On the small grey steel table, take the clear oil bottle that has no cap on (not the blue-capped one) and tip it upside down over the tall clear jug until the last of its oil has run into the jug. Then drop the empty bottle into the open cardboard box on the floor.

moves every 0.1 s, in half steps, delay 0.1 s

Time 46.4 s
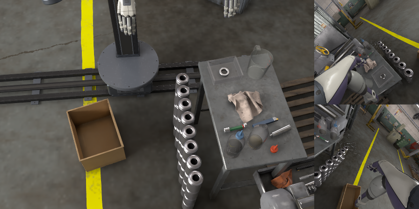C561 R469797525500600500508500400096t515488623i521606624m504606625r487607622l472604602e385758533 L578805559500600500492500600096t515512623i521394624m504394625r487393622l472396602e578812643

hold
B500501498
B500503491
B500507482
B500511473
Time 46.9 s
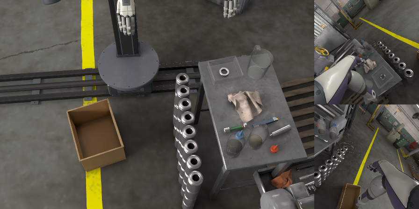C561 R467797524500600500505500400096t515488623i521606624m504606625r487607622l472604602e384758534 L577805556500600500495500600096t515512623i521394624m504394625r487393622l472396602e579812640

B499515464
B499519456
B498522448
B497525441
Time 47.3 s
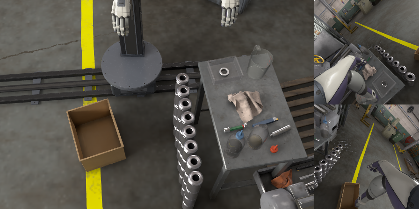C561 R461797522500600500493500400096t515488623i521606624m504606625r487607622l472604602e380758543 L574805540500600500507500600096t515512623i521394624m504394625r487393622l472396602e586812623

B496528435
B493531430
B491533425
B489535420
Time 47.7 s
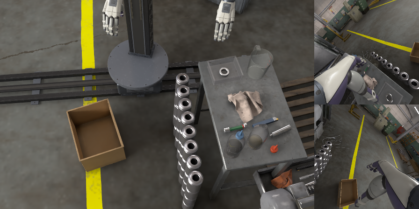C561 R451797524500600500473500404096t515488623i521606624m504606625r487607622l472604602e376758561 L565805518500600500527500596096t515512623i521394624m504394625r487393622l472396602e594812597

B486536419
B484536417
B481535415
B479534415
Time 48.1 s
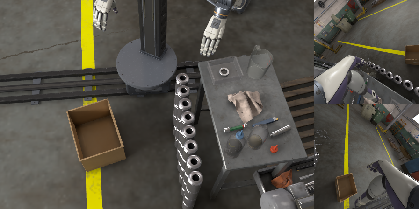C561 R441797531500600500450500413096t515488623i521606624m504606625r487607622l472604602e376758586 L550805498500600500550500587096t515512623i521394624m504394625r487393622l472396602e597812568

B478532417
B477529419
B476526422
B476524426
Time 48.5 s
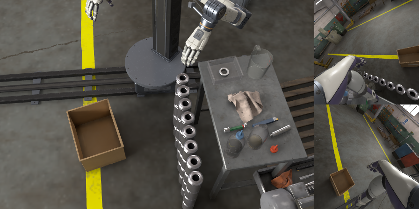C561 R433797545500600500431500428096t515488623i521606624m504606625r487607622l472604602e383758613 L531805487500600500569500572096t515512623i521394624m504394625r487393622l472396602e593812543

B477521432
B478517437
B480513444
B483511452
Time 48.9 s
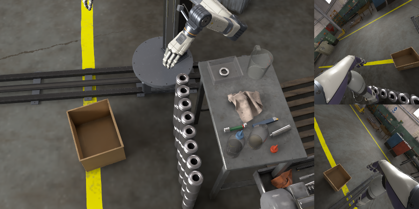C561 R428797560500600500419500442096t515488623i521606624m504606625r487607622l472604602e392758636 L514805484500600500581500558096t515512623i521394624m504394625r487393622l472396602e585812528

B486509460
B489506468
B492504476
B495503485
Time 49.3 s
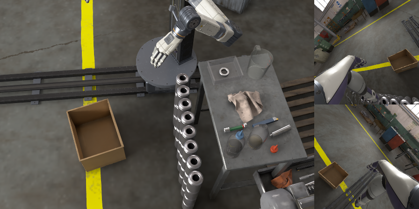C561 R426797568500600500413500450096t515488623i521606624m504606625r487607622l472604602e398758647 L504805484500600500587500550096t515512623i521394624m504394625r487393622l472396602e580812521

hold
hold
L504502498499498502500 B500499500
L525506493494490505500
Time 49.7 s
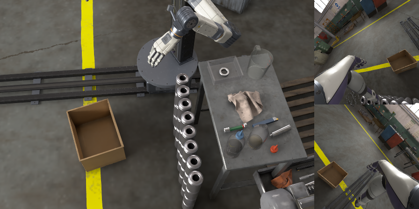C561 R426797569500600500413500451096t515488623i521606624m504606625r487607622l472604602e398758649 L503805484500600500587500549096t515512623i521394624m504394625r487393622l472396602e579812521

L548510488489480512500
L571516480484472518500
L582520478482470522500
L586522480480470520500
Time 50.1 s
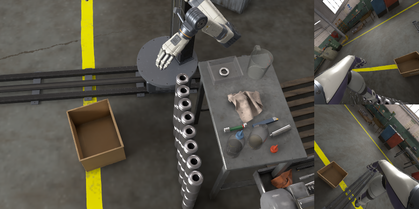C561 R426797569500600500413500451096t515488623i521606624m504606625r487607622l472604602e398758649 L515808481490599489577515562096t515512623i521394624m504394625r487393622l472396602e583825531

L584524482482470522500
L584526482482470522500e502576583
L586528483482470524500
R501500498 L585530485482472524500
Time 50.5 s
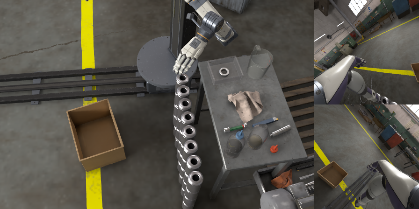C561 R426797570500600500413500451096t515488623i521606624m504606625r487607622l472604602e398758649 L531813476478594474559534573096t515512623i521394624m504394625r487393622l472396602e583841547

L585532485484472525500
L582530485484472525500
L581532487484472525500
L578534487486472527500
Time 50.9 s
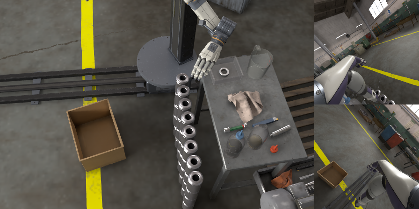C561 R426797569500600500413500451096t515488623i521606624m504606625r487607622l472604602e399758649 L548818473468585459536551578096t515512623i521394624m504394625r487393622l472396602e576854561

L577536489485470528500
L575536488485470528500
L573538488486472527500
L570536489486472527500
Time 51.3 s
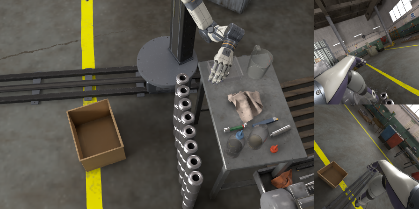C561 R426797570500600500413500451096t515488623i521606624m504606625r487607622l472604602e399758649 L563825470462573444509564577096t515512623i521394624m504394625r487393622l472396602e565863569

L567536489486472527500
L564538490487472528500
L561538490487472528500
L559540491487470528500
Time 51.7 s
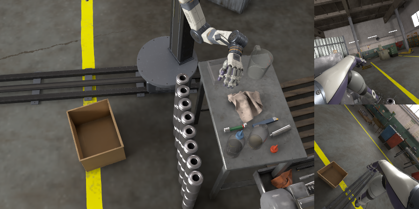C561 R426797570500600500413500451096t515488623i521606624m504606625r487607622l472604602e399758649 L576832467461560430482570570096t515512623i521394624m504394625r487393622l472396602e555868572

L556540491487470528500
L554542490487472528500
L551542490487472528500e441512482
L549542491489470529500
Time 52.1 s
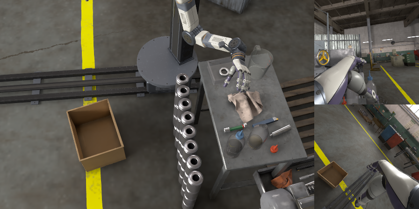C561 R426797570500600500413500451096t515488623i521606624m504606625r487607622l472604602e399758649 L587840465466546418456569557096t515512623i521394624m504394625r487393622l472396602e544871570

L546540491489470529500
L541540490489472529500
L540542489489472529500
L537544490489470529500
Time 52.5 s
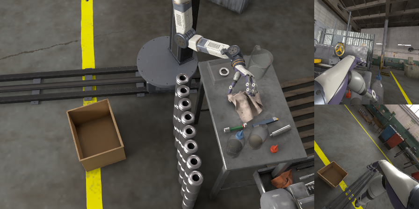C561 R426797570500600500413500451096t515488623i521606624m504606625r487607622l472604602e399758649 L596847462474533409432561541096t515512623i521394624m504394625r487393622l472396602e533872566

L534542490490470527500
L530542489490470527500
L527540490490470527500
L524542490490470527500e449486458
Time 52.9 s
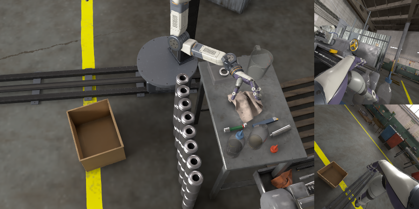C561 R426797569500600500413500451096t515488623i521606624m504606625r487607622l472604602e399758649 L603855460488523403415548522096t515512623i521394624m504394625r487393622l472396602e524871560

L524542490490470527500
L520542490490470527500
L517544490492470529500
L514542491492470529500
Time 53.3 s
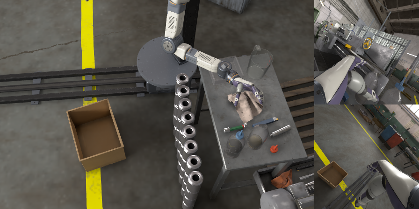C561 R426797569500600500413500451096t515488623i521606624m504606625r487607622l472604602e399758649 L608864458505515401405531500096t515512623i521394624m504394625r487393622l472396602e515868552

L513542489492470529500
L510542490492470529500
L507542487490470527500
L504540488491472526500
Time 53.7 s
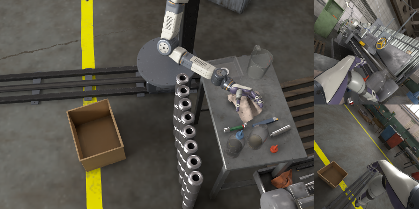C561 R426797569500600500413500451096t515488623i521606624m504606625r487607622l472604602e399758649 L610871456522511403403512479096t515512623i521394624m504394625r487393622l472396602e512865547

L503540492495474524500e518508513
L501522496495484516500
L500510497
hold
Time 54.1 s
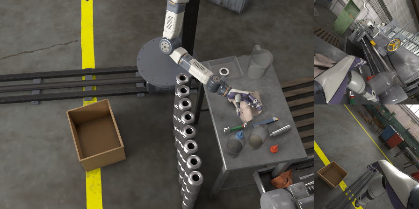C561 R426797569500600500413500451096t515488623i521606624m504606625r487607622l472604602e399758649 L611877455532512406405499467096t515512623i521394624m504394625r487393622l472396602e514866549

hold
hold
hold
L509504474
L520508448
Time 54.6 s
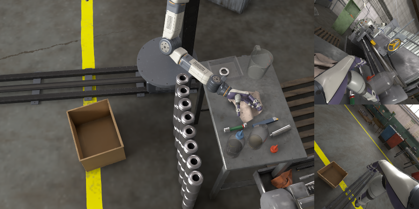C561 R426797570500600500413500451096t515488623i521606624m504606625r487607622l472604602e399758649 L611877453532512406405499468096t515512623i521394624m504394625r487393622l472396602e516866549

L532512425501500498500
L535514414
L534514406
L532512407t500496501i500505501m500505500r500505500l500503502
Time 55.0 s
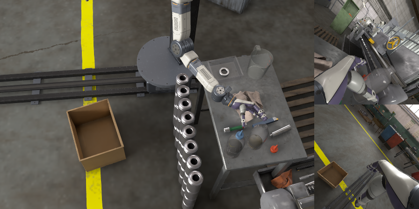C561 R426797569500600500413500451096t515488623i521606624m504606625r487607622l472604602e399758649 L618880437532512406405500467096t515512623i521394624m504394625r487393622l472396602e535863541

L528512417
L525510432i500507501m500505500r500505500l500503502
L514508461t500493500i500506500m500505500r500505500l500504502
L506504485t500494500i500505500m500505500r500505500
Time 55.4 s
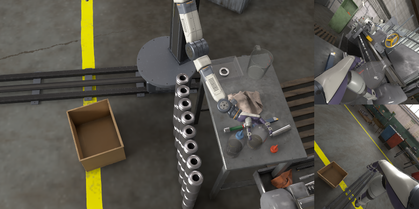C561 R426797569500600500413500451096t515488623i521606624m504606625r487607622l472604602e399758649 L623881423533511406405501467091t515507624i521403626m504400625r488399622l472399604e550849528

Lt500499500i500504500m500505500r500505500l500503502
Lt500503500i500505500m500505500r500505500
Li500505500m500505500r500505500l500502501
Li500504500m500505500r500505500l501505502
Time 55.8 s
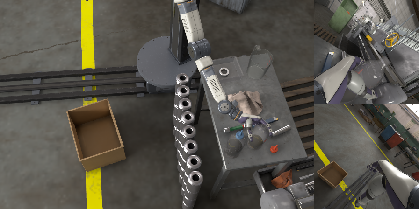C561 R426797570500600500413500451096t515488623i521606624m504606625r487607622l472604602e399758649 L622881423532512406405500468084t515506624i521409625m504406625r488406622l472404607e550849528

Li500505500m500505500r500505500l500505502
Li500505500m500505500r500505500
Li500505500m500505500r500505500l500505501
Li500505500m500505500r500505500l500507501
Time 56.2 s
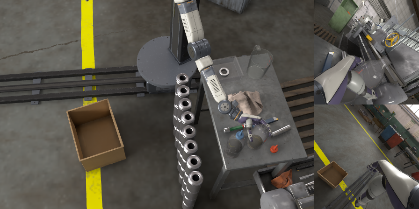C561 R426797570500600500413500451096t515488623i521606624m504606625r487607622l472604602e399758649 L622881423532512406405500468079t515507624i521414625m504412625r488412622l472409609e550849528

Li501500500m500505500r500505500l500506501
Li500499500m500505500r500499500l500506500
Lm500505500l500499500
Lt500491502i500504500m500501500r500501500l501500500
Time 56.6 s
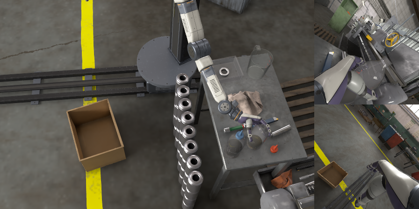C561 R426797569500600500413500451096t515488623i521606624m504606625r487607622l472604602e399758649 L622881423532512406405500468078t515509624i521414625m504417625r488413622l472415609e550849528

Lt500478503i500510500m500503500l500501500
Lt501467502i500516499m500507499r500504500
L500500500t500467501i499516498m500510498r500505500
L497480500t499470500i499518498m500511498l500504501
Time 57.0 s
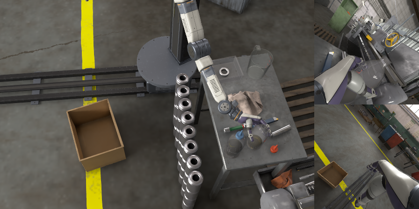C561 R426797570500600500413500451096t515488623i521606624m504606625r487607622l472604602e399758649 L622881423532512406405500468070t517500625i521416625m504416626r487413622l472414609e550849528

L496444502r500506500l501505501
L491406509500492500500
L485386521500478500500t498474500m501511498
L477386535500464500500
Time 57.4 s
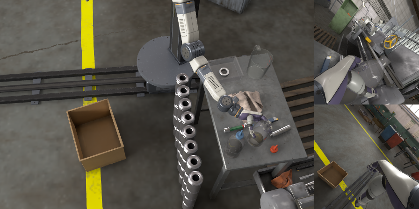C561 R426797569500600500413500451096t515488623i521606624m504606625r487607622l472604602e399758649 L621866425538513408407500462068t517499625i520416625m504416626r487414622l472415609e536853527

L472390546500458500500
L467400555500458500500t497473500i500518498
L464406567498458499500
L462416576500458497500
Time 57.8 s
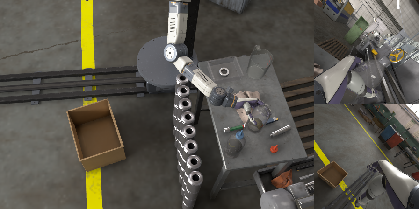C561 R426797569500600500413500451096t515488623i521606624m504606625r487607622l472604602e399758649 L616846436562513422422500438068t516500625i520416625m504416626r487414622l472415609e516848522

L462426586500458497500e439490503
L465438593498460499500t496473500e444494509
L466450601498460499500e448496514
L469460604502460501500e452496515
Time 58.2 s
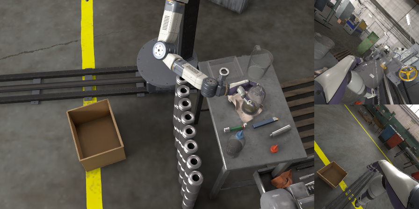C561 R426797569500600500413500451096t515488623i521606624m504606625r487607622l472604602e399758649 L610834456580513442441500419068t515500625i520417625m504416626r487414622l472415609e504846523

L473470606506462502500e457496516
L478480610509464504500
L482488613513464507500
L487496614514464508500
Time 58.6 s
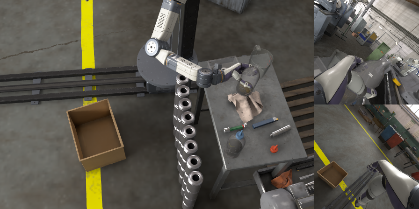C561 R426797569500600500413500451096t515488623i521606624m504606625r487607622l472604602e399758649 L606830479591519464463504407068t515500625i520417625m504416626r487414622l472414609e495845527

L491502615517466507500
L495512613520466510500
L501516612523468509500
L505522610523468509500
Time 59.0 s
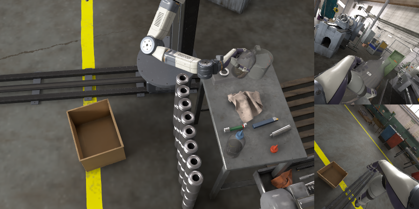C561 R426797569500600500413500451096t515488623i521606624m504606625r487607622l472604602e399758649 L605833502595529488484515402068t515500625i520417625m504416626r487414622l472414609e490845529

L510528609526468509500
L514534607527470510500e514524515
L518540604530472509500e520528517
L523542601530472509500e525530516
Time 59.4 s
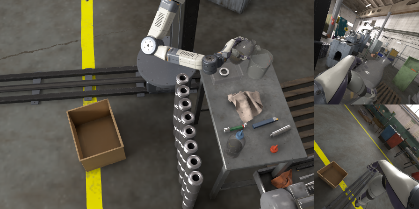C561 R426797569500600500413500451096t515488623i521606624m504606625r487607622l472604602e399758649 L608840525593534513502532405068t515500625i520417625m504416626r487414622l472414609e492849532

L527546599531472508500e533530516
L533552595530478509500
L536556593529488514500
L537556589526494519500
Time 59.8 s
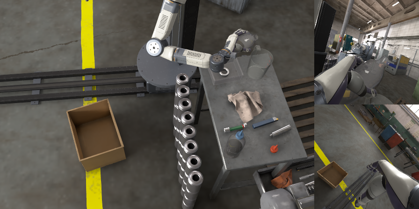C561 R426797569500600500413500451096t515488623i521606624m504606625r487607622l472604602e399758649 L614850545587535534512552415068t515500625i520417625m504416626r487414622l472415609e498855537

L539554580525498520500
L531542559520500517500
L518524530
hold
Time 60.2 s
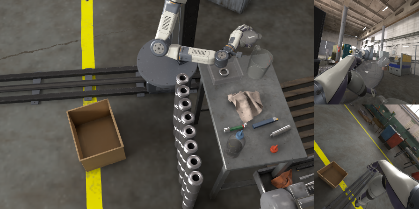C561 R426797570500600500413500451096t515488623i521606624m504606625r487607622l472604602e399758649 L620859558583539539506564423068t515500625i520417625m504416626r487414622l472415609e502859541

hold
hold
hold
L504502495510498510500
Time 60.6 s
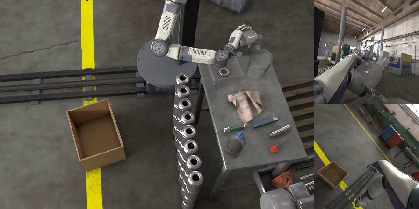C561 R426797569500600500413500451096t515488623i521606624m504606625r487607622l472604602e399758649 L620859557583539539506564423068t515500625i520417625m504416626r487414622l472415609e502859541

L508504489522500518500
L511504485530500524500
L511502485531500525500t496474500r501506499
L508500489532500528500
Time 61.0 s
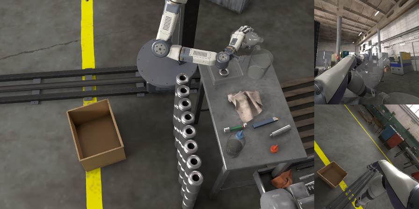C561 R426797569500600500413500451096t515488623i521606624m504606625r487607622l472604602e399758649 L622860555577543547497576435068t515500625i520417625m504416626r487414622l472415609e504858539

L506500492532500528500
L505498494533500526500
L504496495533500526500
L502496497533500526500
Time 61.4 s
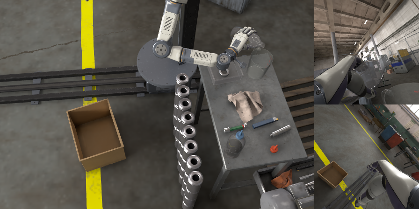C561 R426797569500600500413500451096t515488623i521606624m504606625r487607622l472604602e399758649 L623859554569545557482587454068t515501625i521417625m504417626r487415621l472415609e504857537

L502496497532500528500e497496498
L502494497530500527500
L502492497531500525500
L504492495533500526500
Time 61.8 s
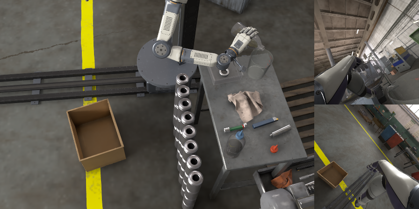C561 R426797569500600500413500451096t515488623i521606624m504606625r487607622l472604602e399758649 L623858554561543567466590473068t515501624i521417625m504417626r487415621l472415609e504856536

L505490494533502526500t502468499i500518498m500511498r500504500l500502500
L505490494532502528500
L506490492532500528500
L507488490533500526500t500469499l501503501
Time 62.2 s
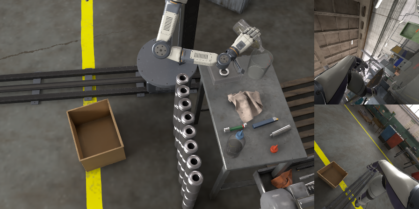C561 R426797569500600500413500451096t515488623i521606624m504606625r487607622l472604602e399758649 L623856553554537576449586494067t517499625i521417625m504417626r487415622l472415609e503853532

L509488487531500525500
L509488487531500525500
L512490487531500525500
L513490485533500526500l500501500
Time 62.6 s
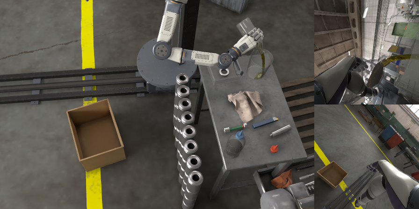C561 R426797569500600500413500451096t515488623i521606624m504606625r487607622l472604602e399758649 L625854551548528583435575512067t518499625i521417625m504417626r487415622l472415609e504850528

L515490483532500528500
L514490481532502528500
L516492482530502527500
L517494480531500525500
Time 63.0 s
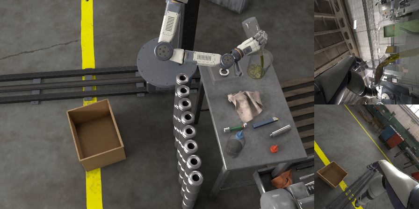C561 R426797569500600500413500451096t515488623i521606624m504606625r487607622l472604602e399758649 L628851547544517588422557527067t517499625i521417625m504417626r487415622l472415609e506846523

L517496480533500526500
L519496477533500526500
L518496478530500527500e516480477
L519496477530500527500
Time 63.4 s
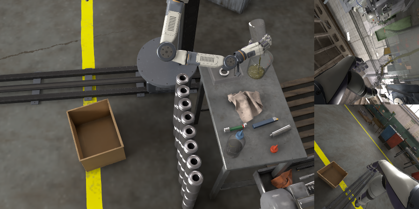C561 R426797569500600500413500451096t515488623i521606624m504606625r487607622l472604602e399758649 L632850543541505591414535537067t517499625i521417625m504417626r487415622l472415609e509841518

L519496477531502525500
L519498477530502524500
L517500480526500522500
L511500488517500515500
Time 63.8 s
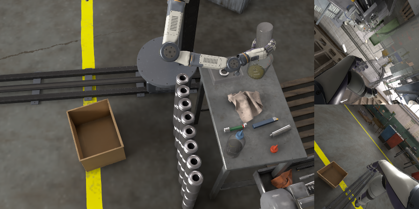C561 R426797569500600500413500451096t515488623i521606624m504606625r487607622l472604602e399758649 L635849538542493591410512542067t517499625i521417625m504417626r487415622l472414609e513837514

L504500495
hold
hold
hold
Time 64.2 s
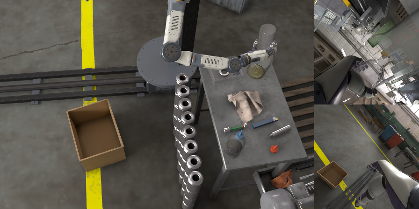C561 R426797570500600500413500451096t515488623i521606624m504606625r487607622l472604602e399758649 L636849538542491590410508543067t517499625i521417625m504417626r487415622l472414609e513836513

hold
hold
hold
hold
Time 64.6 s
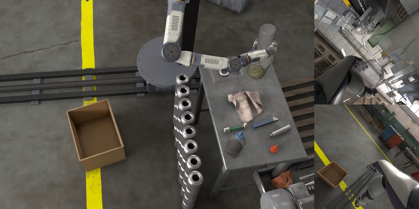C561 R426797569500600500413500451096t515488623i521606624m504606625r487607622l472604602e399758649 L636849538542491590410508543067t517499625i521417625m504417626r487415622l472414609e513836513

hold
hold
hold
hold
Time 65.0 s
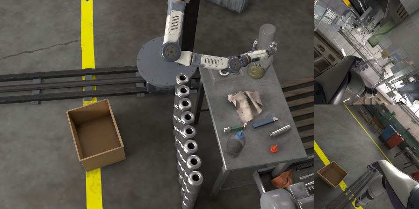C561 R426797569500600500413500451096t515488623i521606624m504606625r487607622l472604602e399758649 L636849538542491590410508543067t517499625i521417625m504417626r487415622l472414609e513836513

hold
hold
hold
hold
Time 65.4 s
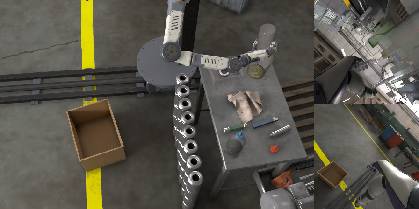C561 R426797569500600500413500451096t515488623i521606624m504606625r487607622l472604602e399758649 L636849538542491590410508543067t517499625i521417625m504417626r487415622l472414609e513836513

hold
hold
hold
hold
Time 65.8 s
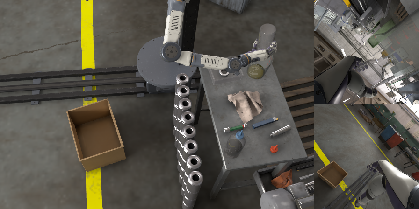C561 R426797569500600500413500451096t515488623i521606624m504606625r487607622l472604602e399758649 L636849538542491590410508543067t517499625i521417625m504417626r487415622l472414609e513836513

hold
hold
hold
hold
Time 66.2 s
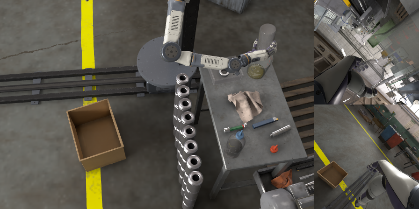C561 R426797569500600500413500451096t515488623i521606624m504606625r487607622l472604602e399758649 L636849538542491590410508543067t517499625i521417625m504417626r487415622l472414609e513836513

hold
hold
hold
hold
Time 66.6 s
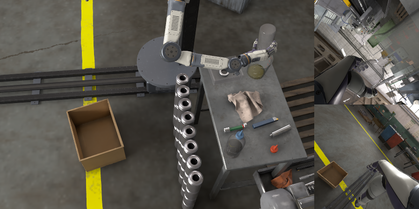C561 R426797569500600500413500451096t515488623i521606624m504606625r487607622l472604602e399758649 L636849538542491590410508543067t517499625i521417625m504417626r487415622l472414609e513836513

hold
hold
hold
hold
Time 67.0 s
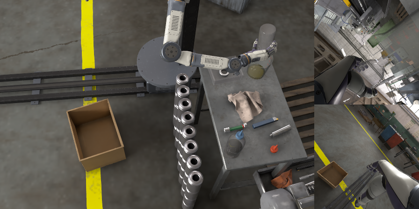C561 R426797569500600500413500451096t515488623i521606624m504606625r487607622l472604602e399758649 L636849538542491590410508543067t517499625i521417625m504417626r487415622l472414609e513836513

hold
hold
hold
hold
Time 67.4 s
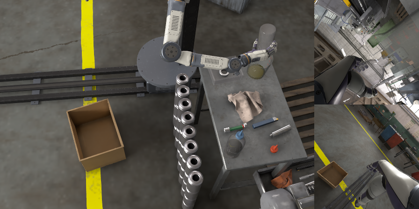C561 R426797569500600500413500451096t515488623i521606624m504606625r487607622l472604602e399758649 L636849538542491590410508543067t517499625i521417625m504417626r487415622l472414609e513836513

hold
hold
hold
hold
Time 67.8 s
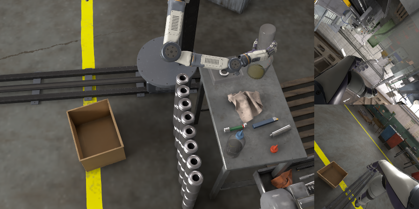C561 R426797569500600500413500451096t515488623i521606624m504606625r487607622l472604602e399758649 L636849538542491590410508543067t517499625i521417625m504417626r487415622l472414609e513836513

hold
hold
hold
hold
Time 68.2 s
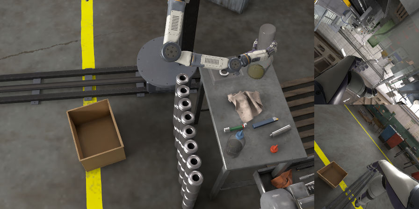C561 R426797569500600500413500451096t515488623i521606624m504606625r487607622l472604602e399758649 L636849538542491590410508543067t517499625i521417625m504417626r487415622l472414609e513836513

hold
hold
hold
hold
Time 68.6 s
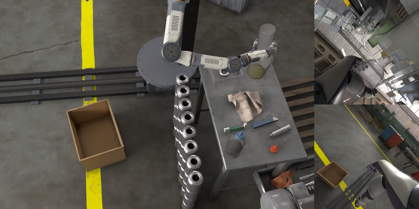C561 R426797569500600500413500451096t515488623i521606624m504606625r487607622l472604602e399758649 L636849538542491590410508543067t517499625i521417625m504417626r487415622l472414609e513836513

hold
hold
hold
hold
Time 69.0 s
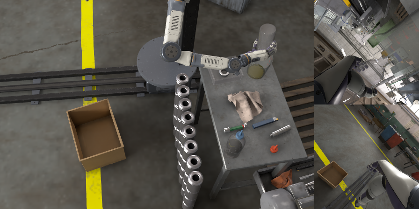C561 R426797569500600500413500451096t515488623i521606624m504606625r487607622l472604602e399758649 L636849538542491590410508543067t517499625i521417625m504417626r487415622l472414609e513836513

hold
hold
hold
hold
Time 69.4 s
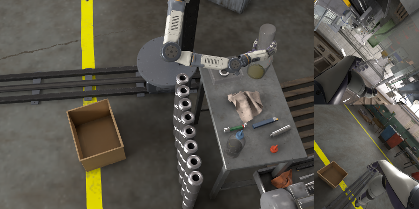C561 R426797569500600500413500451096t515488623i521606624m504606625r487607622l472604602e399758649 L636849538542491590410508543067t517499625i521417625m504417626r487415622l472414609e513836513

hold
hold
hold
hold
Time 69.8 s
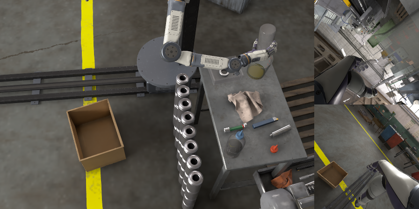C561 R426797569500600500413500451096t515488623i521606624m504606625r487607622l472604602e399758649 L636849538542491590410508543067t517499625i521417625m504417626r487415622l472414609e513836513

hold
hold
hold
hold
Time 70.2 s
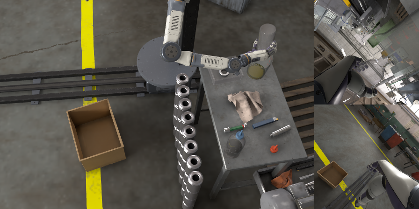C561 R426797569500600500413500451096t515488623i521606624m504606625r487607622l472604602e399758649 L636849538542491590410508543067t517499625i521417625m504417626r487415622l472414609e513836513

hold
hold
hold
hold
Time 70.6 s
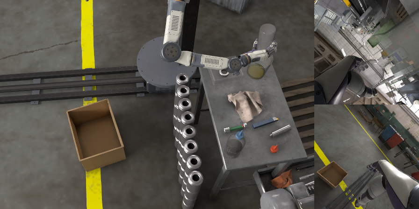C561 R426797569500600500413500451096t515488623i521606624m504606625r487607622l472604602e399758649 L636849538542491590410508543067t517499625i521417625m504417626r487415622l472414609e513836513

hold
hold
hold
hold
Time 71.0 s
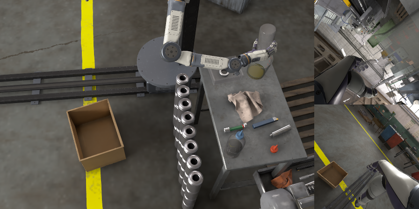C561 R426797569500600500413500451096t515488623i521606624m504606625r487607622l472604602e399758649 L636849538542491590410508543067t517499625i521417625m504417626r487415622l472414609e513836513

hold
hold
hold
hold
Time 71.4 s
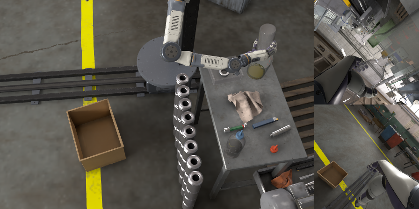C561 R426797569500600500413500451096t515488623i521606624m504606625r487607622l472604602e399758649 L636849538542491590410508543067t517499625i521417625m504417626r487415622l472414609e513836513

hold
hold
hold
hold
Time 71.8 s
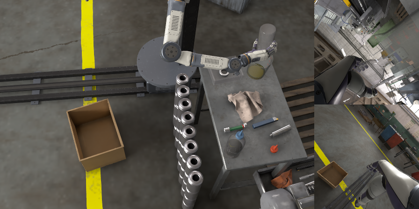C561 R426797569500600500413500451096t515488623i521606624m504606625r487607622l472604602e399758649 L636849538542491590410508543067t517499625i521417625m504417626r487415622l472414609e513836513

hold
hold
hold
hold
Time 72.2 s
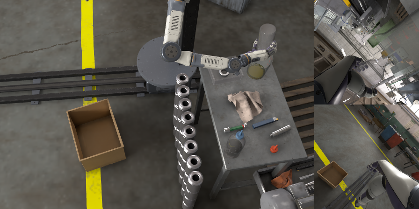C561 R426797569500600500413500451096t515488623i521606624m504606625r487607622l472604602e399758649 L636849538542491590410508543067t517499625i521417625m504417626r487415622l472414609e513836513

hold
hold
hold
hold
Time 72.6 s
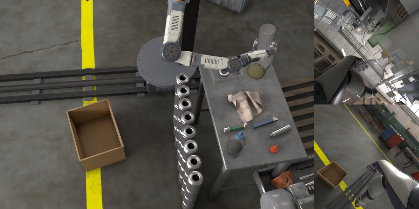C561 R426797569500600500413500451096t515488623i521606624m504606625r487607622l472604602e399758649 L636849538542491590410508543067t517499625i521417625m504417626r487415622l472414609e513836513

hold
hold
hold
hold
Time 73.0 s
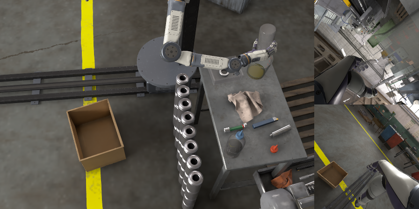C561 R426797569500600500413500451096t515488623i521606624m504606625r487607622l472604602e399758649 L636849538542491590410508543067t517499625i521417625m504417626r487415622l472414609e513836513

hold
hold
hold
hold
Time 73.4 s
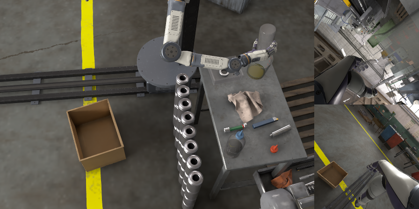C561 R426797569500600500413500451096t515488623i521606624m504606625r487607622l472604602e399758649 L636849538542491590410508543067t517499625i521417625m504417626r487415622l472414609e513836513

hold
hold
hold
hold
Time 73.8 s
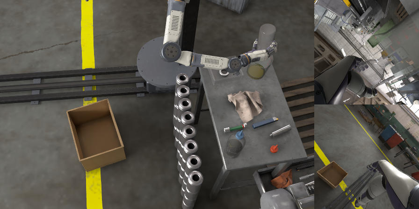C561 R426797569500600500413500451096t515488623i521606624m504606625r487607622l472604602e399758649 L636849538542491590410508543067t517499625i521417625m504417626r487415622l472414609e513836513

hold
hold
hold
hold
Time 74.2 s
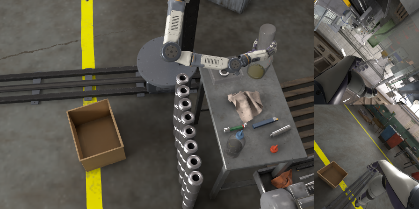C561 R426797569500600500413500451096t515488623i521606624m504606625r487607622l472604602e399758649 L636849538542491590410508543067t517499625i521417625m504417626r487415622l472414609e513836513

hold
hold
hold
hold
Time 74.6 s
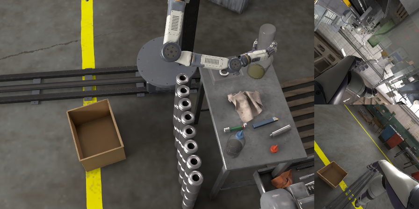C561 R426797569500600500413500451096t515488623i521606624m504606625r487607622l472604602e399758649 L636849538542491590410508543067t517499625i521417625m504417626r487415622l472414609e513836513

hold
hold
hold
hold
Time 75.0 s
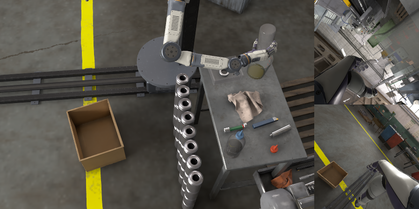C561 R426797569500600500413500451096t515488623i521606624m504606625r487607622l472604602e399758649 L636849538542491590410508543067t517499625i521417625m504417626r487415622l472414609e513836513

L493492507490498493500
L487482515480498483500
L482476522472500477500
L482476524469500475500
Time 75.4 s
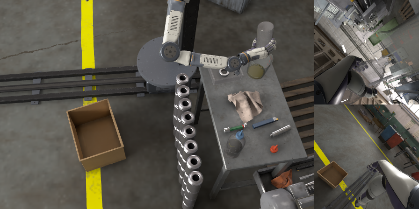C561 R426797569500600500413500451096t515488623i521606624m504606625r487607622l472604602e399758649 L634847540541498591411521541067t517499625i521417625m504417626r487415622l472414609e511837514

L481482523467500474500
L482486522468498472500
L482490522470500473500
L482494522470500473500e484524525
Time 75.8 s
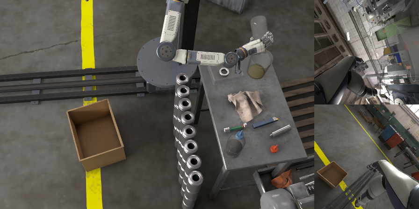C561 R426797569500600500413500451096t515488623i521606624m504606625r487607622l472604602e399758649 L630844545542511590417545533067t517499625i521417625m504417626r487415622l472414609e507840517

L482500522469500475500e486526527
L483504520467498474500
L484506518467498474500
L485508517470500473500
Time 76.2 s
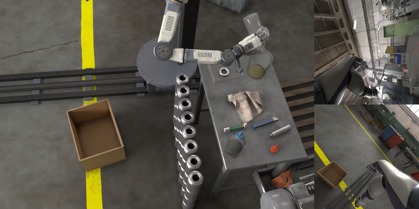C561 R426797570500600500413500451096t515488623i521606624m504606625r487607622l472604602e399758649 L627845549545523586427565520067t517499625i521417625m504417626r487415622l472414609e504845522

L487510518470500473500
L488510516469500475500
L489510515469500475500
L489510512469500475500
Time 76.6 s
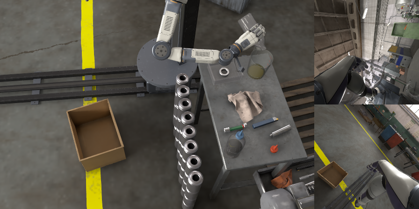C561 R426797570500600500413500451096t515488623i521606624m504606625r487607622l472604602e399758649 L625847552550533580440580505067t517499625i521417625m504417626r487415622l472414609e503849527

L490512510467498474500
L491510509467498474500
L494510508470500473500
L492510504472500475500
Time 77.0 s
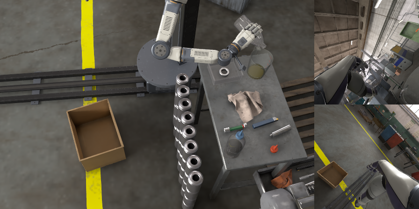C561 R426797569500600500413500451096t515488623i521606624m504606625r487607622l472604602e399758649 L623850553557540572456588485067t517499625i521417625m504417626r487415622l472414609e502852531

L481508489477502481500
L465504467485506489500e469498515
L441504442497510500500e445488515
L423502425506512509500e431478514
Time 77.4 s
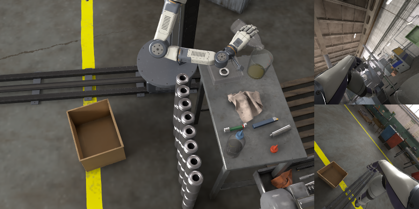C561 R426797569500600500413500451096t515488623i521606624m504606625r487607622l472604602e399758649 L617851548563543565462590477067t517499625i521417625m504417626r487415622l472414609e497852534

L413504420512512514500
L411504421514512515500
L410508423512514514500
L409510424511514515500
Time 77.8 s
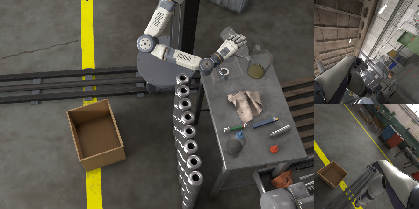C561 R426797569500600500413500451096t515488623i521606624m504606625r487607622l472604602e399758649 L599852532564544563452587488067t517499625i521417625m504417626r487415622l472414609e482845537

L407512428510514517500
L404512431510514517500
L402514434510514517500
L401516436508516516500
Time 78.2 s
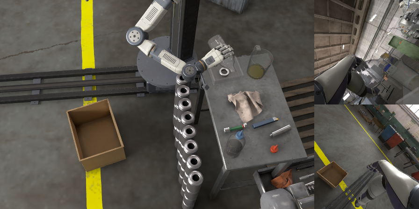C561 R426797569500600500413500451096t515488623i521606624m504606625r487607622l472604602e399758649 L580855518565547560442582499067t517499625i521417625m504417626r487415622l472414609e470837541

L400518437507516517500
L399520442509516519500
L398522443509514519500e456428500
L398522446509514519500e459408485
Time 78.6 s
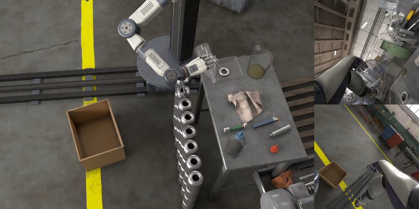C561 R426797570500600500413500451096t515488623i521606624m504606625r487607622l472604602e399758649 L559859506566551555434574511067t517499625i521417625m504417626r487415622l472414609e460827544

L397524448505516521500e465398480
L395526451505516521500e475402480
L394526456505516521500e482420487
L394528458505516521500e487438493
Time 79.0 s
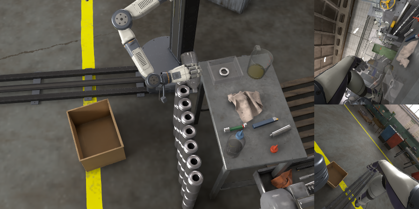C561 R426797570500600500413500451096t515488623i521606624m504606625r487607622l472604602e399758649 L538864496564558550426564521067t517499625i521417625m504417626r487415622l472414609e455808540

L392528462504518522500e490452497
L392530462504518522500e493460500
L391532466505518524500e494470501
L393532467504518522500e497476500
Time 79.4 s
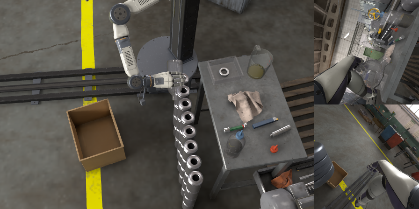C561 R426797569500600500413500451096t515488623i521606624m504606625r487607622l472604602e399758649 L516870488561566545421551533067t517499625i521417625m504417626r487415622l472414609e453800540

L393532470502520524500e498480496
L391534473502520524500
L392536476501520526500
L392538479501520526500
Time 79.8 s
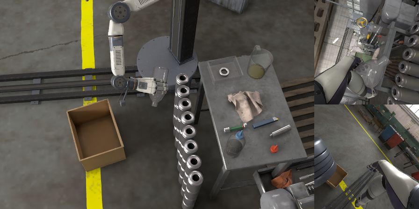C561 R426797569500600500413500451096t515488623i521606624m504606625r487607622l472604602e399758649 L494877483555574538419538545067t517499625i521417625m504417626r487415622l472414609e453798540

L391538480501522526500e500502500
L391540483501522526500e502506497
L391540483500524527500e501510498
L393540487498524526500e500516503
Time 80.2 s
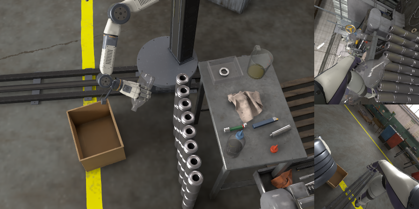C561 R426797569500600500413500451096t515488623i521606624m504606625r487607622l472604602e399758649 L472886479547583531422523557067t517499625i521417625m504417626r487415622l472414609e453800540

L393542492497524528500e500518503
L393542494499526529500e500520503
L394544497498528530500e498522506
L395544498496528529500e501526508
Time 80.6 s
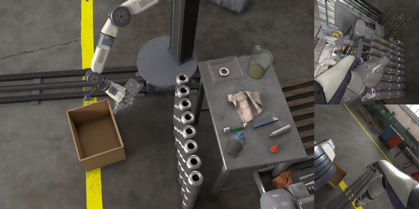C561 R426797569500600500413500451096t515488623i521606624m504606625r487607622l472604602e399758649 L450894477535591523430510571067t517499625i521417625m504417626r487415622l472414609e453804541

L397546502496530529500e501526508
L400544505496530529500e503524507
L407542506496530529500e500524507
L410542509496530529500e502526511
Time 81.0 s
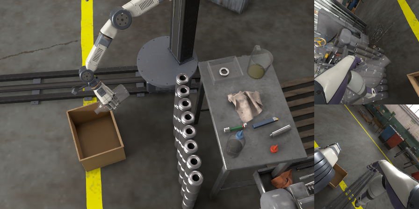C561 R426797569500600500413500451096t515488623i521606624m504606625r487607622l472604602e399758649 L430903478521597515445499584067t517499625i521417625m504417626r487415622l472414609e454810543

L416542511495532528500e499526514
L421540514496532526500
L425538515496532526500
L429538516496532526500
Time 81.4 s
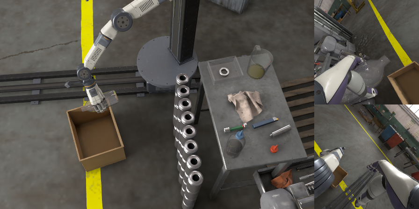C561 R426797570500600500413500451096t515488623i521606624m504606625r487607622l472604602e399758649 L413911481505599509465493594067t517499625i521417625m504417626r487415622l472414609e454815545

L434536516494532525500
L439536520494534525500
L443534521492534524500
L449534523492534524500
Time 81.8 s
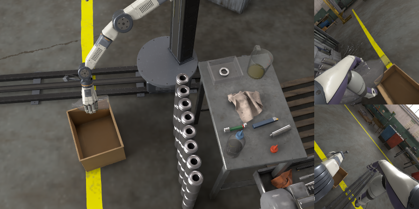C561 R426797569500600500413500451096t515488623i521606624m504606625r487607622l472604602e399758649 L400918484490599506489493599067t517499625i521417625m504417626r487415622l472414609e455820548

L455530522492534524500
L459528522494534523500
L465526521495532521500
L470522521494530518500
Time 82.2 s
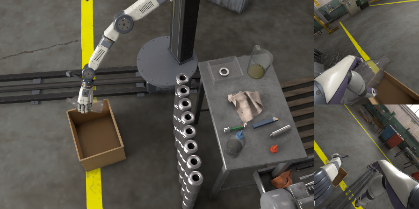C561 R426797570500600500413500451096t515488623i521606624m504606625r487607622l472604602e399758649 L390924489476597506513497599067t517499625i521417625m504417626r487415622l472414609e456825550

L483514513496518512500
hold
hold
L501500498500500500500
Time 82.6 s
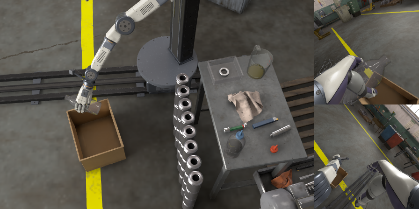C561 R426797569500600500413500451096t515488623i521606624m504606625r487607622l472604602e399758649 L388926491472596507521499598067t517499625i521417625m504417626r487415622l472414609e457827551

hold
hold
hold
hold
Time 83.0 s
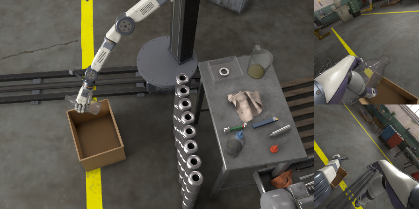C561 R426797569500600500413500451096t515488623i521606624m504606625r487607622l472604602e399758649 L388926491472596507521499598067t517499625i521417625m504417626r487415622l472414609e457827550

hold
hold
hold
R500504500 L500504500e497500498
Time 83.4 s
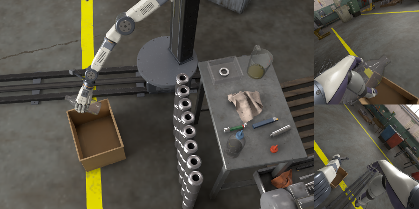C561 R426797569500600500413500451096t515488623i521606624m504606625r487607622l472604602e399758649 L388926491472596507521499598067t517499625i521417625m504417626r487415622l472414609e457827550

R500512500 L500510500e497506498
R500520500e500520500 L500518500e498516499
R500526500e500526500 L499526502e500524500
R500534500e500534500 L500534500e500532500
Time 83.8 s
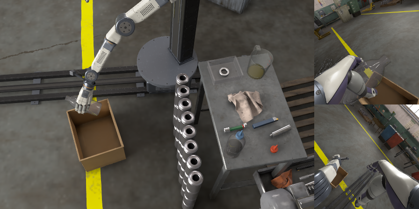C561 R426800570500600500413500451096t515488623i521606624m504606625r487607622l472604602e398761649 L388929491472596507521499598067t517499625i521417625m504417626r487415622l472414609e457830550

R500540500e500542500 L500540500e500540500
R500546500e500544500 L498546499e504548498
R500552500e500548500 L500552500e510558497
R500554500e498548499 L500554500e512560497
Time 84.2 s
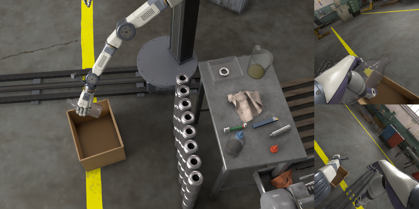C561 R426809570500600500413500451096t515488623i521606624m504606625r487607622l472604602e398770649 L388938491472596507521499598067t517499625i521417625m504417626r487415622l472414609e458840550

R500550500e498548499 L500550500e507556497
R500548500e500546500 L500548500e504552498
R500546500e500546500 L500544500e501546498
R500542500e500542500 L500542500e498540499
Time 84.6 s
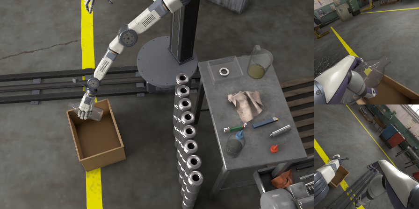C561 R426819569500600500413500451096t515488623i521606624m504606625r487607622l472604602e398779649 L388948491472596507521499598067t517499625i521417625m504417626r487415622l472414609e459850549

R500542500e500544500 L501542498e497540500
R500544500e500544500 L498544499e500546500
R500548500e500546500 L500548500e502550501
R500544500e500546500 L500546500e497544500
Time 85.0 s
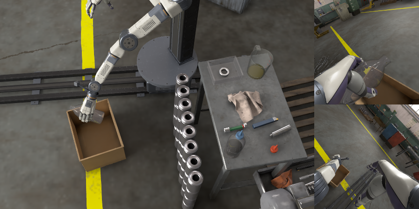C561 R426828569500600500413500451096t515488623i521606624m504606625r487607622l472604602e398788649 L388957491472596507521499598067t517499625i521417625m504417626r487415622l472414609e459859549

R500546500e500548500 L500546500e497544500
R500548500e500548500 L497546500e500546500
R500550500e499550502 L500550500e503552500
R500548500e500548500 L501548498e500548500
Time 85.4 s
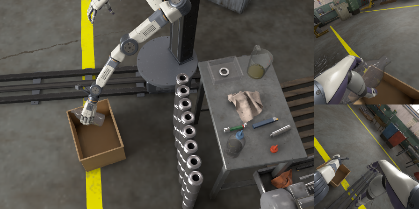C561 R426838569500600500413500451096t515488623i521606624m504606625r487607622l472604602e398798649 L388967491472596507521499598067t517499625i521417625m504417626r487415622l472414609e459869549

R500544500e500546500 L500544500e496542502
R500546500e500546500 L500544500e500544500
R500544500e500544500 L500544500e500546500
R500544500e499544502 L501544498e500544500
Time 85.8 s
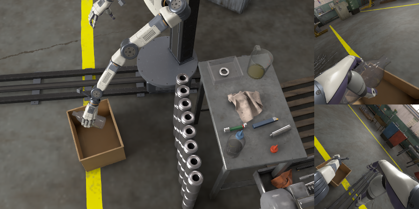C561 R426847569500600500413500451096t515488623i521606624m504606625r487607622l472604602e398807649 L388976491472596507521499598067t517499625i521417625m504417626r487415622l472414609e459878549

R500542500e499544502 L500542500e496540502
R499546502e499546502 L500546500e501546498
R500546500e500546500 L499546502e500544500
R500548500e500546500 L500548500e500548500
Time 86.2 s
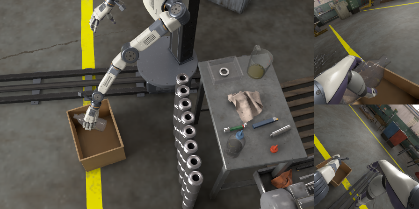C561 R426856570500600500413500451096t515488623i521606624m504606625r487607622l472604602e398816649 L388985491472596507521499598067t517499625i521417625m504417626r487415622l472414609e459887549

R500546500e500546500 L500546500e499546502
R500546500e500546500 L500546500e503548500
R500544500e500544500 L500542500e497542500
R500544500e500544500 L500542500e497542500
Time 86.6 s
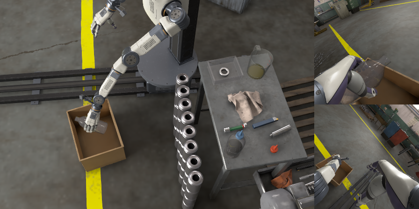C561 R426865569500600500413500451096t515488623i521606624m504606625r487607622l472604602e398825649 L388994491472596507521499598067t517499625i521417625m504417626r487415622l472414609e459896549

R500542500e500544500 L500542500e497542500
R500544500e500544500 L500546500e503548500
R500546500e500546500 L500546500e503548500
R500546500e500546500 L500546500e501546498
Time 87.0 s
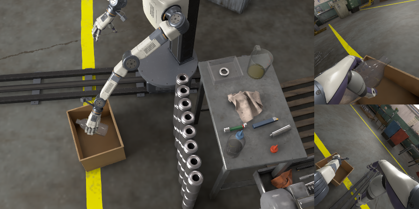C561 R426874569500600500413500451096t515488623i521606624m504606625r487607622l472604602e398834649 L388999491472596507521499598067t517499625i521417625m504417626r487415622l472414609e459905549

R500544500e500546500 L500544500e498544499
R500542500e500544500 L500542500e497542500
R500544500e500544500 L500542500e499542502
R500542500e500542500 L500542500e497540500
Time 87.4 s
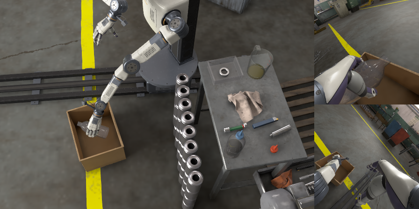C561 R426883569500600500413500451096t515488623i521606624m504606625r487607622l472604602e398843649 L388999491472596507521499598067t517499625i521417625m504417626r487415622l472414609e459914549

R500540500e502540501 L500538500e493534503
R500532500e502538501 L500532500e486524505
R500524500e502530501 L498524499e486518505
R500516500e502520501 L500518500e493514503
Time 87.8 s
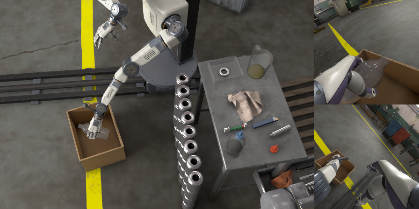C561 R426889569500600500413500451096t515488623i521606624m504606625r487607622l472604602e399850649 L388999491472596507521499598067t517499625i521417625m504417626r487415622l472414609e457919550

hold
hold
R502502501
hold
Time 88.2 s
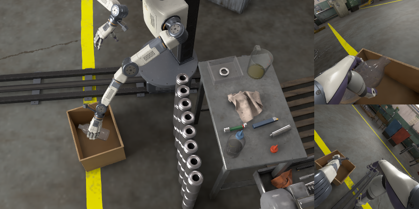C561 R426890569500600500413500451096t515488623i521606624m504606625r487607622l472604602e399851649 L388999491472596507521499598067t517499625i521417625m504417626r487415622l472414609e457920550

hold
hold
hold
hold
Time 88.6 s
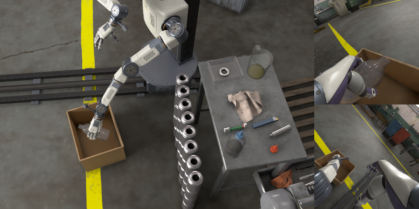C561 R426890569500600500413500451096t515488623i521606624m504606625r487607622l472604602e399851649 L388999491472596507521499598067t517499625i521417625m504417626r487415622l472414609e457920550

hold
Lt499480500i500513499m500508499r500503500
Lt500495501i500503500m500502500r500501500l500501500
Lt500501500i500498500m500498500r500498500l500499500
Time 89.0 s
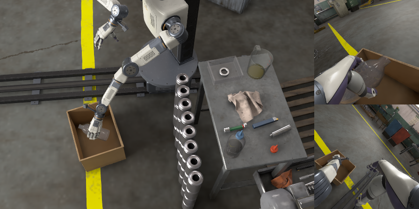C561 R426890569500600500413500451096t515488623i521606624m504606625r487607622l472604602e399851649 L388999491472596507521499598068t517500624i521417625m504416626r487414622l472415609e457920550

Lt500503500i500496500m500496500r500496500l500498500
Lt499505500i500491500m500491500r500492500l500491498
Lt498512499i500477498m500483500r500482500l500482493
Li500480498m500480499r500485500
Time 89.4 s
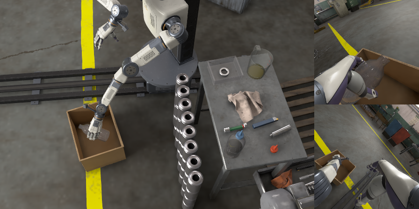C561 R426890569500600500413500451096t515488623i521606624m504606625r487607622l472604602e399851649 L388999491472596507521499598087t517507624i521404626m504407626r487405622l472405607e457920550

Lt499506499i500489498m500487499r501491500
Lr500496500
L498496499t499499500i500502501r500497500
L497480490500496500500
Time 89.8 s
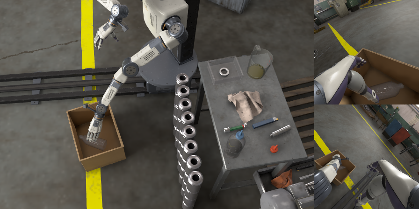C561 R426890569500600500413500451096t515488623i521606624m504606625r487607622l472604602e399851649 L388999491472596507521499598096t516513623i521393624m504394625r487394622l472395602e457920550

L494460478500490500500
L489434465500484500500
L484414454500480500500
L481402447500476500500i500499500
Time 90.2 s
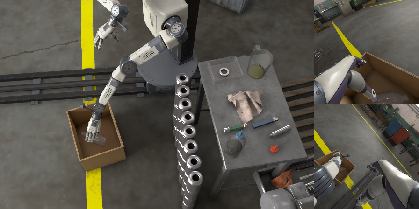C561 R426890569500600500413500451096t515488623i521606624m504606625r487607622l472604602e399851649 L386999484471596504512499599096t515512623i521395624m504394625r487393622l472395602e453911549

L484404447500476500500
L485410449500478500500
L486418455500480500500
L490448473
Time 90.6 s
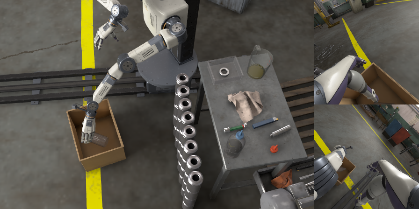C561 R426890569500600500413500451096t515488623i521606624m504606625r487607622l472604602e399851649 L383989474471596499496499600096t515512623i521394624m504394625r487393622l472395602e452903545

L495480489498494499500
hold
L500502500500500500500
hold
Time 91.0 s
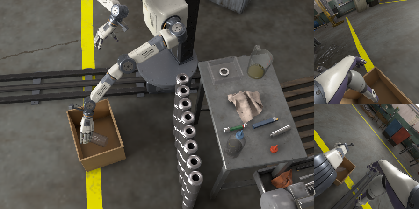C561 R426890569500600500413500451096t515488623i521606624m504606625r487607622l472604602e399851649 L382987473471596498493500600096t515512623i521394624m504394625r487393622l472395602e453903544

hold
hold
hold
hold
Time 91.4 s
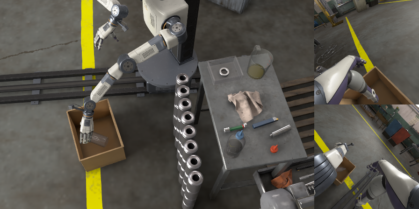C561 R426890569500600500413500451096t515488623i521606624m504606625r487607622l472604602e399851649 L382987473471596499494500600096t515512623i521394624m504394625r487393622l472395602e453903544

hold
hold
hold
hold
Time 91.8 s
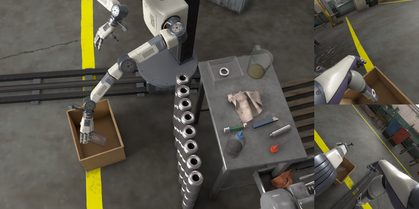C561 R426890569500600500413500451096t515488623i521606624m504606625r487607622l472604602e399851649 L382987473471596499494500600096t515512623i521394624m504394625r487393622l472395602e453903544

hold
hold
hold
hold
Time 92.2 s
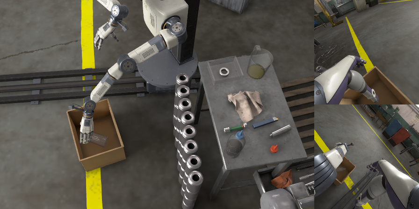C561 R426890569500600500413500451096t515488623i521606624m504606625r487607622l472604602e399851649 L382987473471596499494500600096t515512623i521394624m504394625r487393622l472395602e453903544

hold
hold
hold
hold
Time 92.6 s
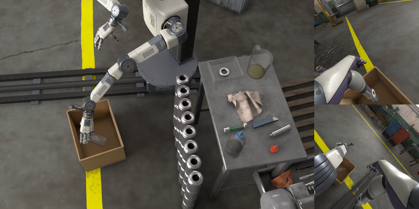C561 R426890569500600500413500451096t515488623i521606624m504606625r487607622l472604602e399851649 L382987473471596499494500600096t515512623i521394624m504394625r487393622l472395602e453903544

hold
hold
hold
hold
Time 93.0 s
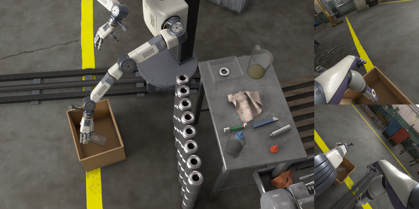C561 R426890569500600500413500451096t515488623i521606624m504606625r487607622l472604602e399851649 L382987473471596499494500600096t515512623i521394624m504394625r487393622l472395602e453903544

hold
hold
hold
hold
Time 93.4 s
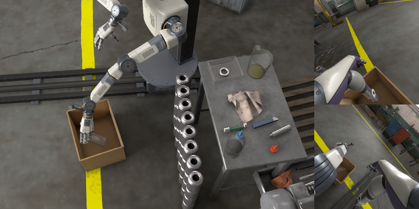C561 R426890569500600500413500451096t515488623i521606624m504606625r487607622l472604602e399851649 L382987473471596499494500600096t515512623i521394624m504394625r487393622l472395602e453903544

hold
hold
hold
hold
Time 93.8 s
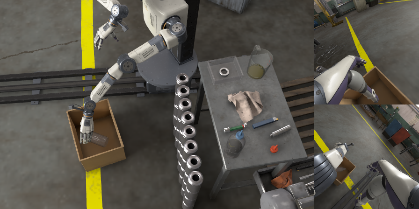C561 R426890569500600500413500451096t515488623i521606624m504606625r487607622l472604602e399851649 L382987473471596499494500600096t515512623i521394624m504394625r487393622l472395602e453903544

hold
hold
hold
hold
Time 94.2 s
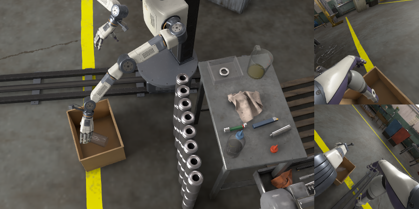C561 R426890569500600500413500451096t515488623i521606624m504606625r487607622l472604602e399851649 L382987473471596499494500600096t515512623i521394624m504394625r487393622l472395602e453903544

hold
hold
hold
hold
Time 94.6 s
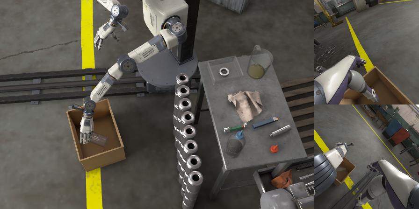C561 R426890569500600500413500451096t515488623i521606624m504606625r487607622l472604602e399851649 L382987473471596499494500600096t515512623i521394624m504394625r487393622l472395602e453903544

hold
hold
hold
hold
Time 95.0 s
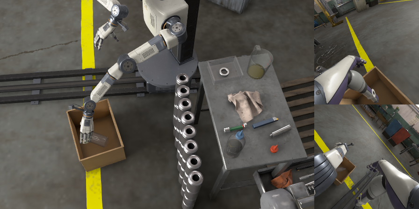C561 R426890569500600500413500451096t515488623i521606624m504606625r487607622l472604602e399851649 L382987473471596499494500600096t515512623i521394624m504394625r487393622l472395602e453903544

hold
hold
hold
hold
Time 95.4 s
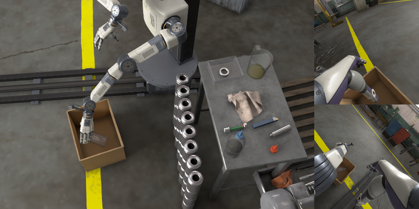C561 R426890569500600500413500451096t515488623i521606624m504606625r487607622l472604602e399851649 L382987473471596499494500600096t515512623i521394624m504394625r487393622l472395602e453903544

hold
hold
hold
hold
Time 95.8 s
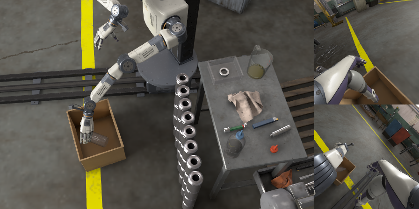C561 R426890569500600500413500451096t515488623i521606624m504606625r487607622l472604602e399851649 L382987473471596499494500600096t515512623i521394624m504394625r487393622l472395602e453903544

hold
hold
hold
hold
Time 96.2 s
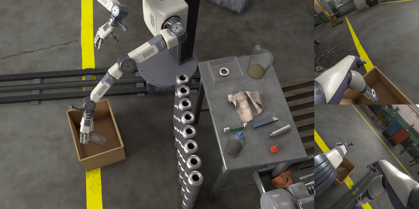C561 R426890569500600500413500451096t515488623i521606624m504606625r487607622l472604602e399851649 L382987473471596499494500600096t515512623i521394624m504394625r487393622l472395602e453903544

hold
hold
hold
hold
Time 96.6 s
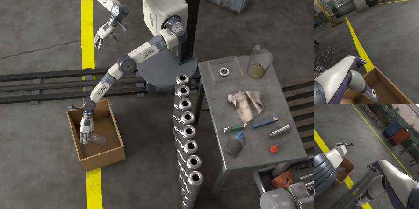C561 R426890569500600500413500451096t515488623i521606624m504606625r487607622l472604602e399851649 L382987473471596499494500600096t515512623i521394624m504394625r487393622l472395602e453903544

hold
hold
hold
hold
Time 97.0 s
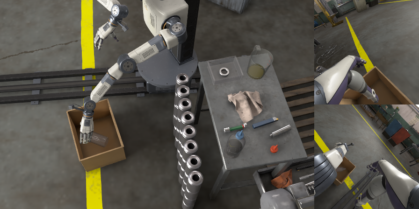C561 R426890569500600500413500451096t515488623i521606624m504606625r487607622l472604602e399851649 L382987473471596499494500600096t515512623i521394624m504394625r487393622l472395602e453903544

done
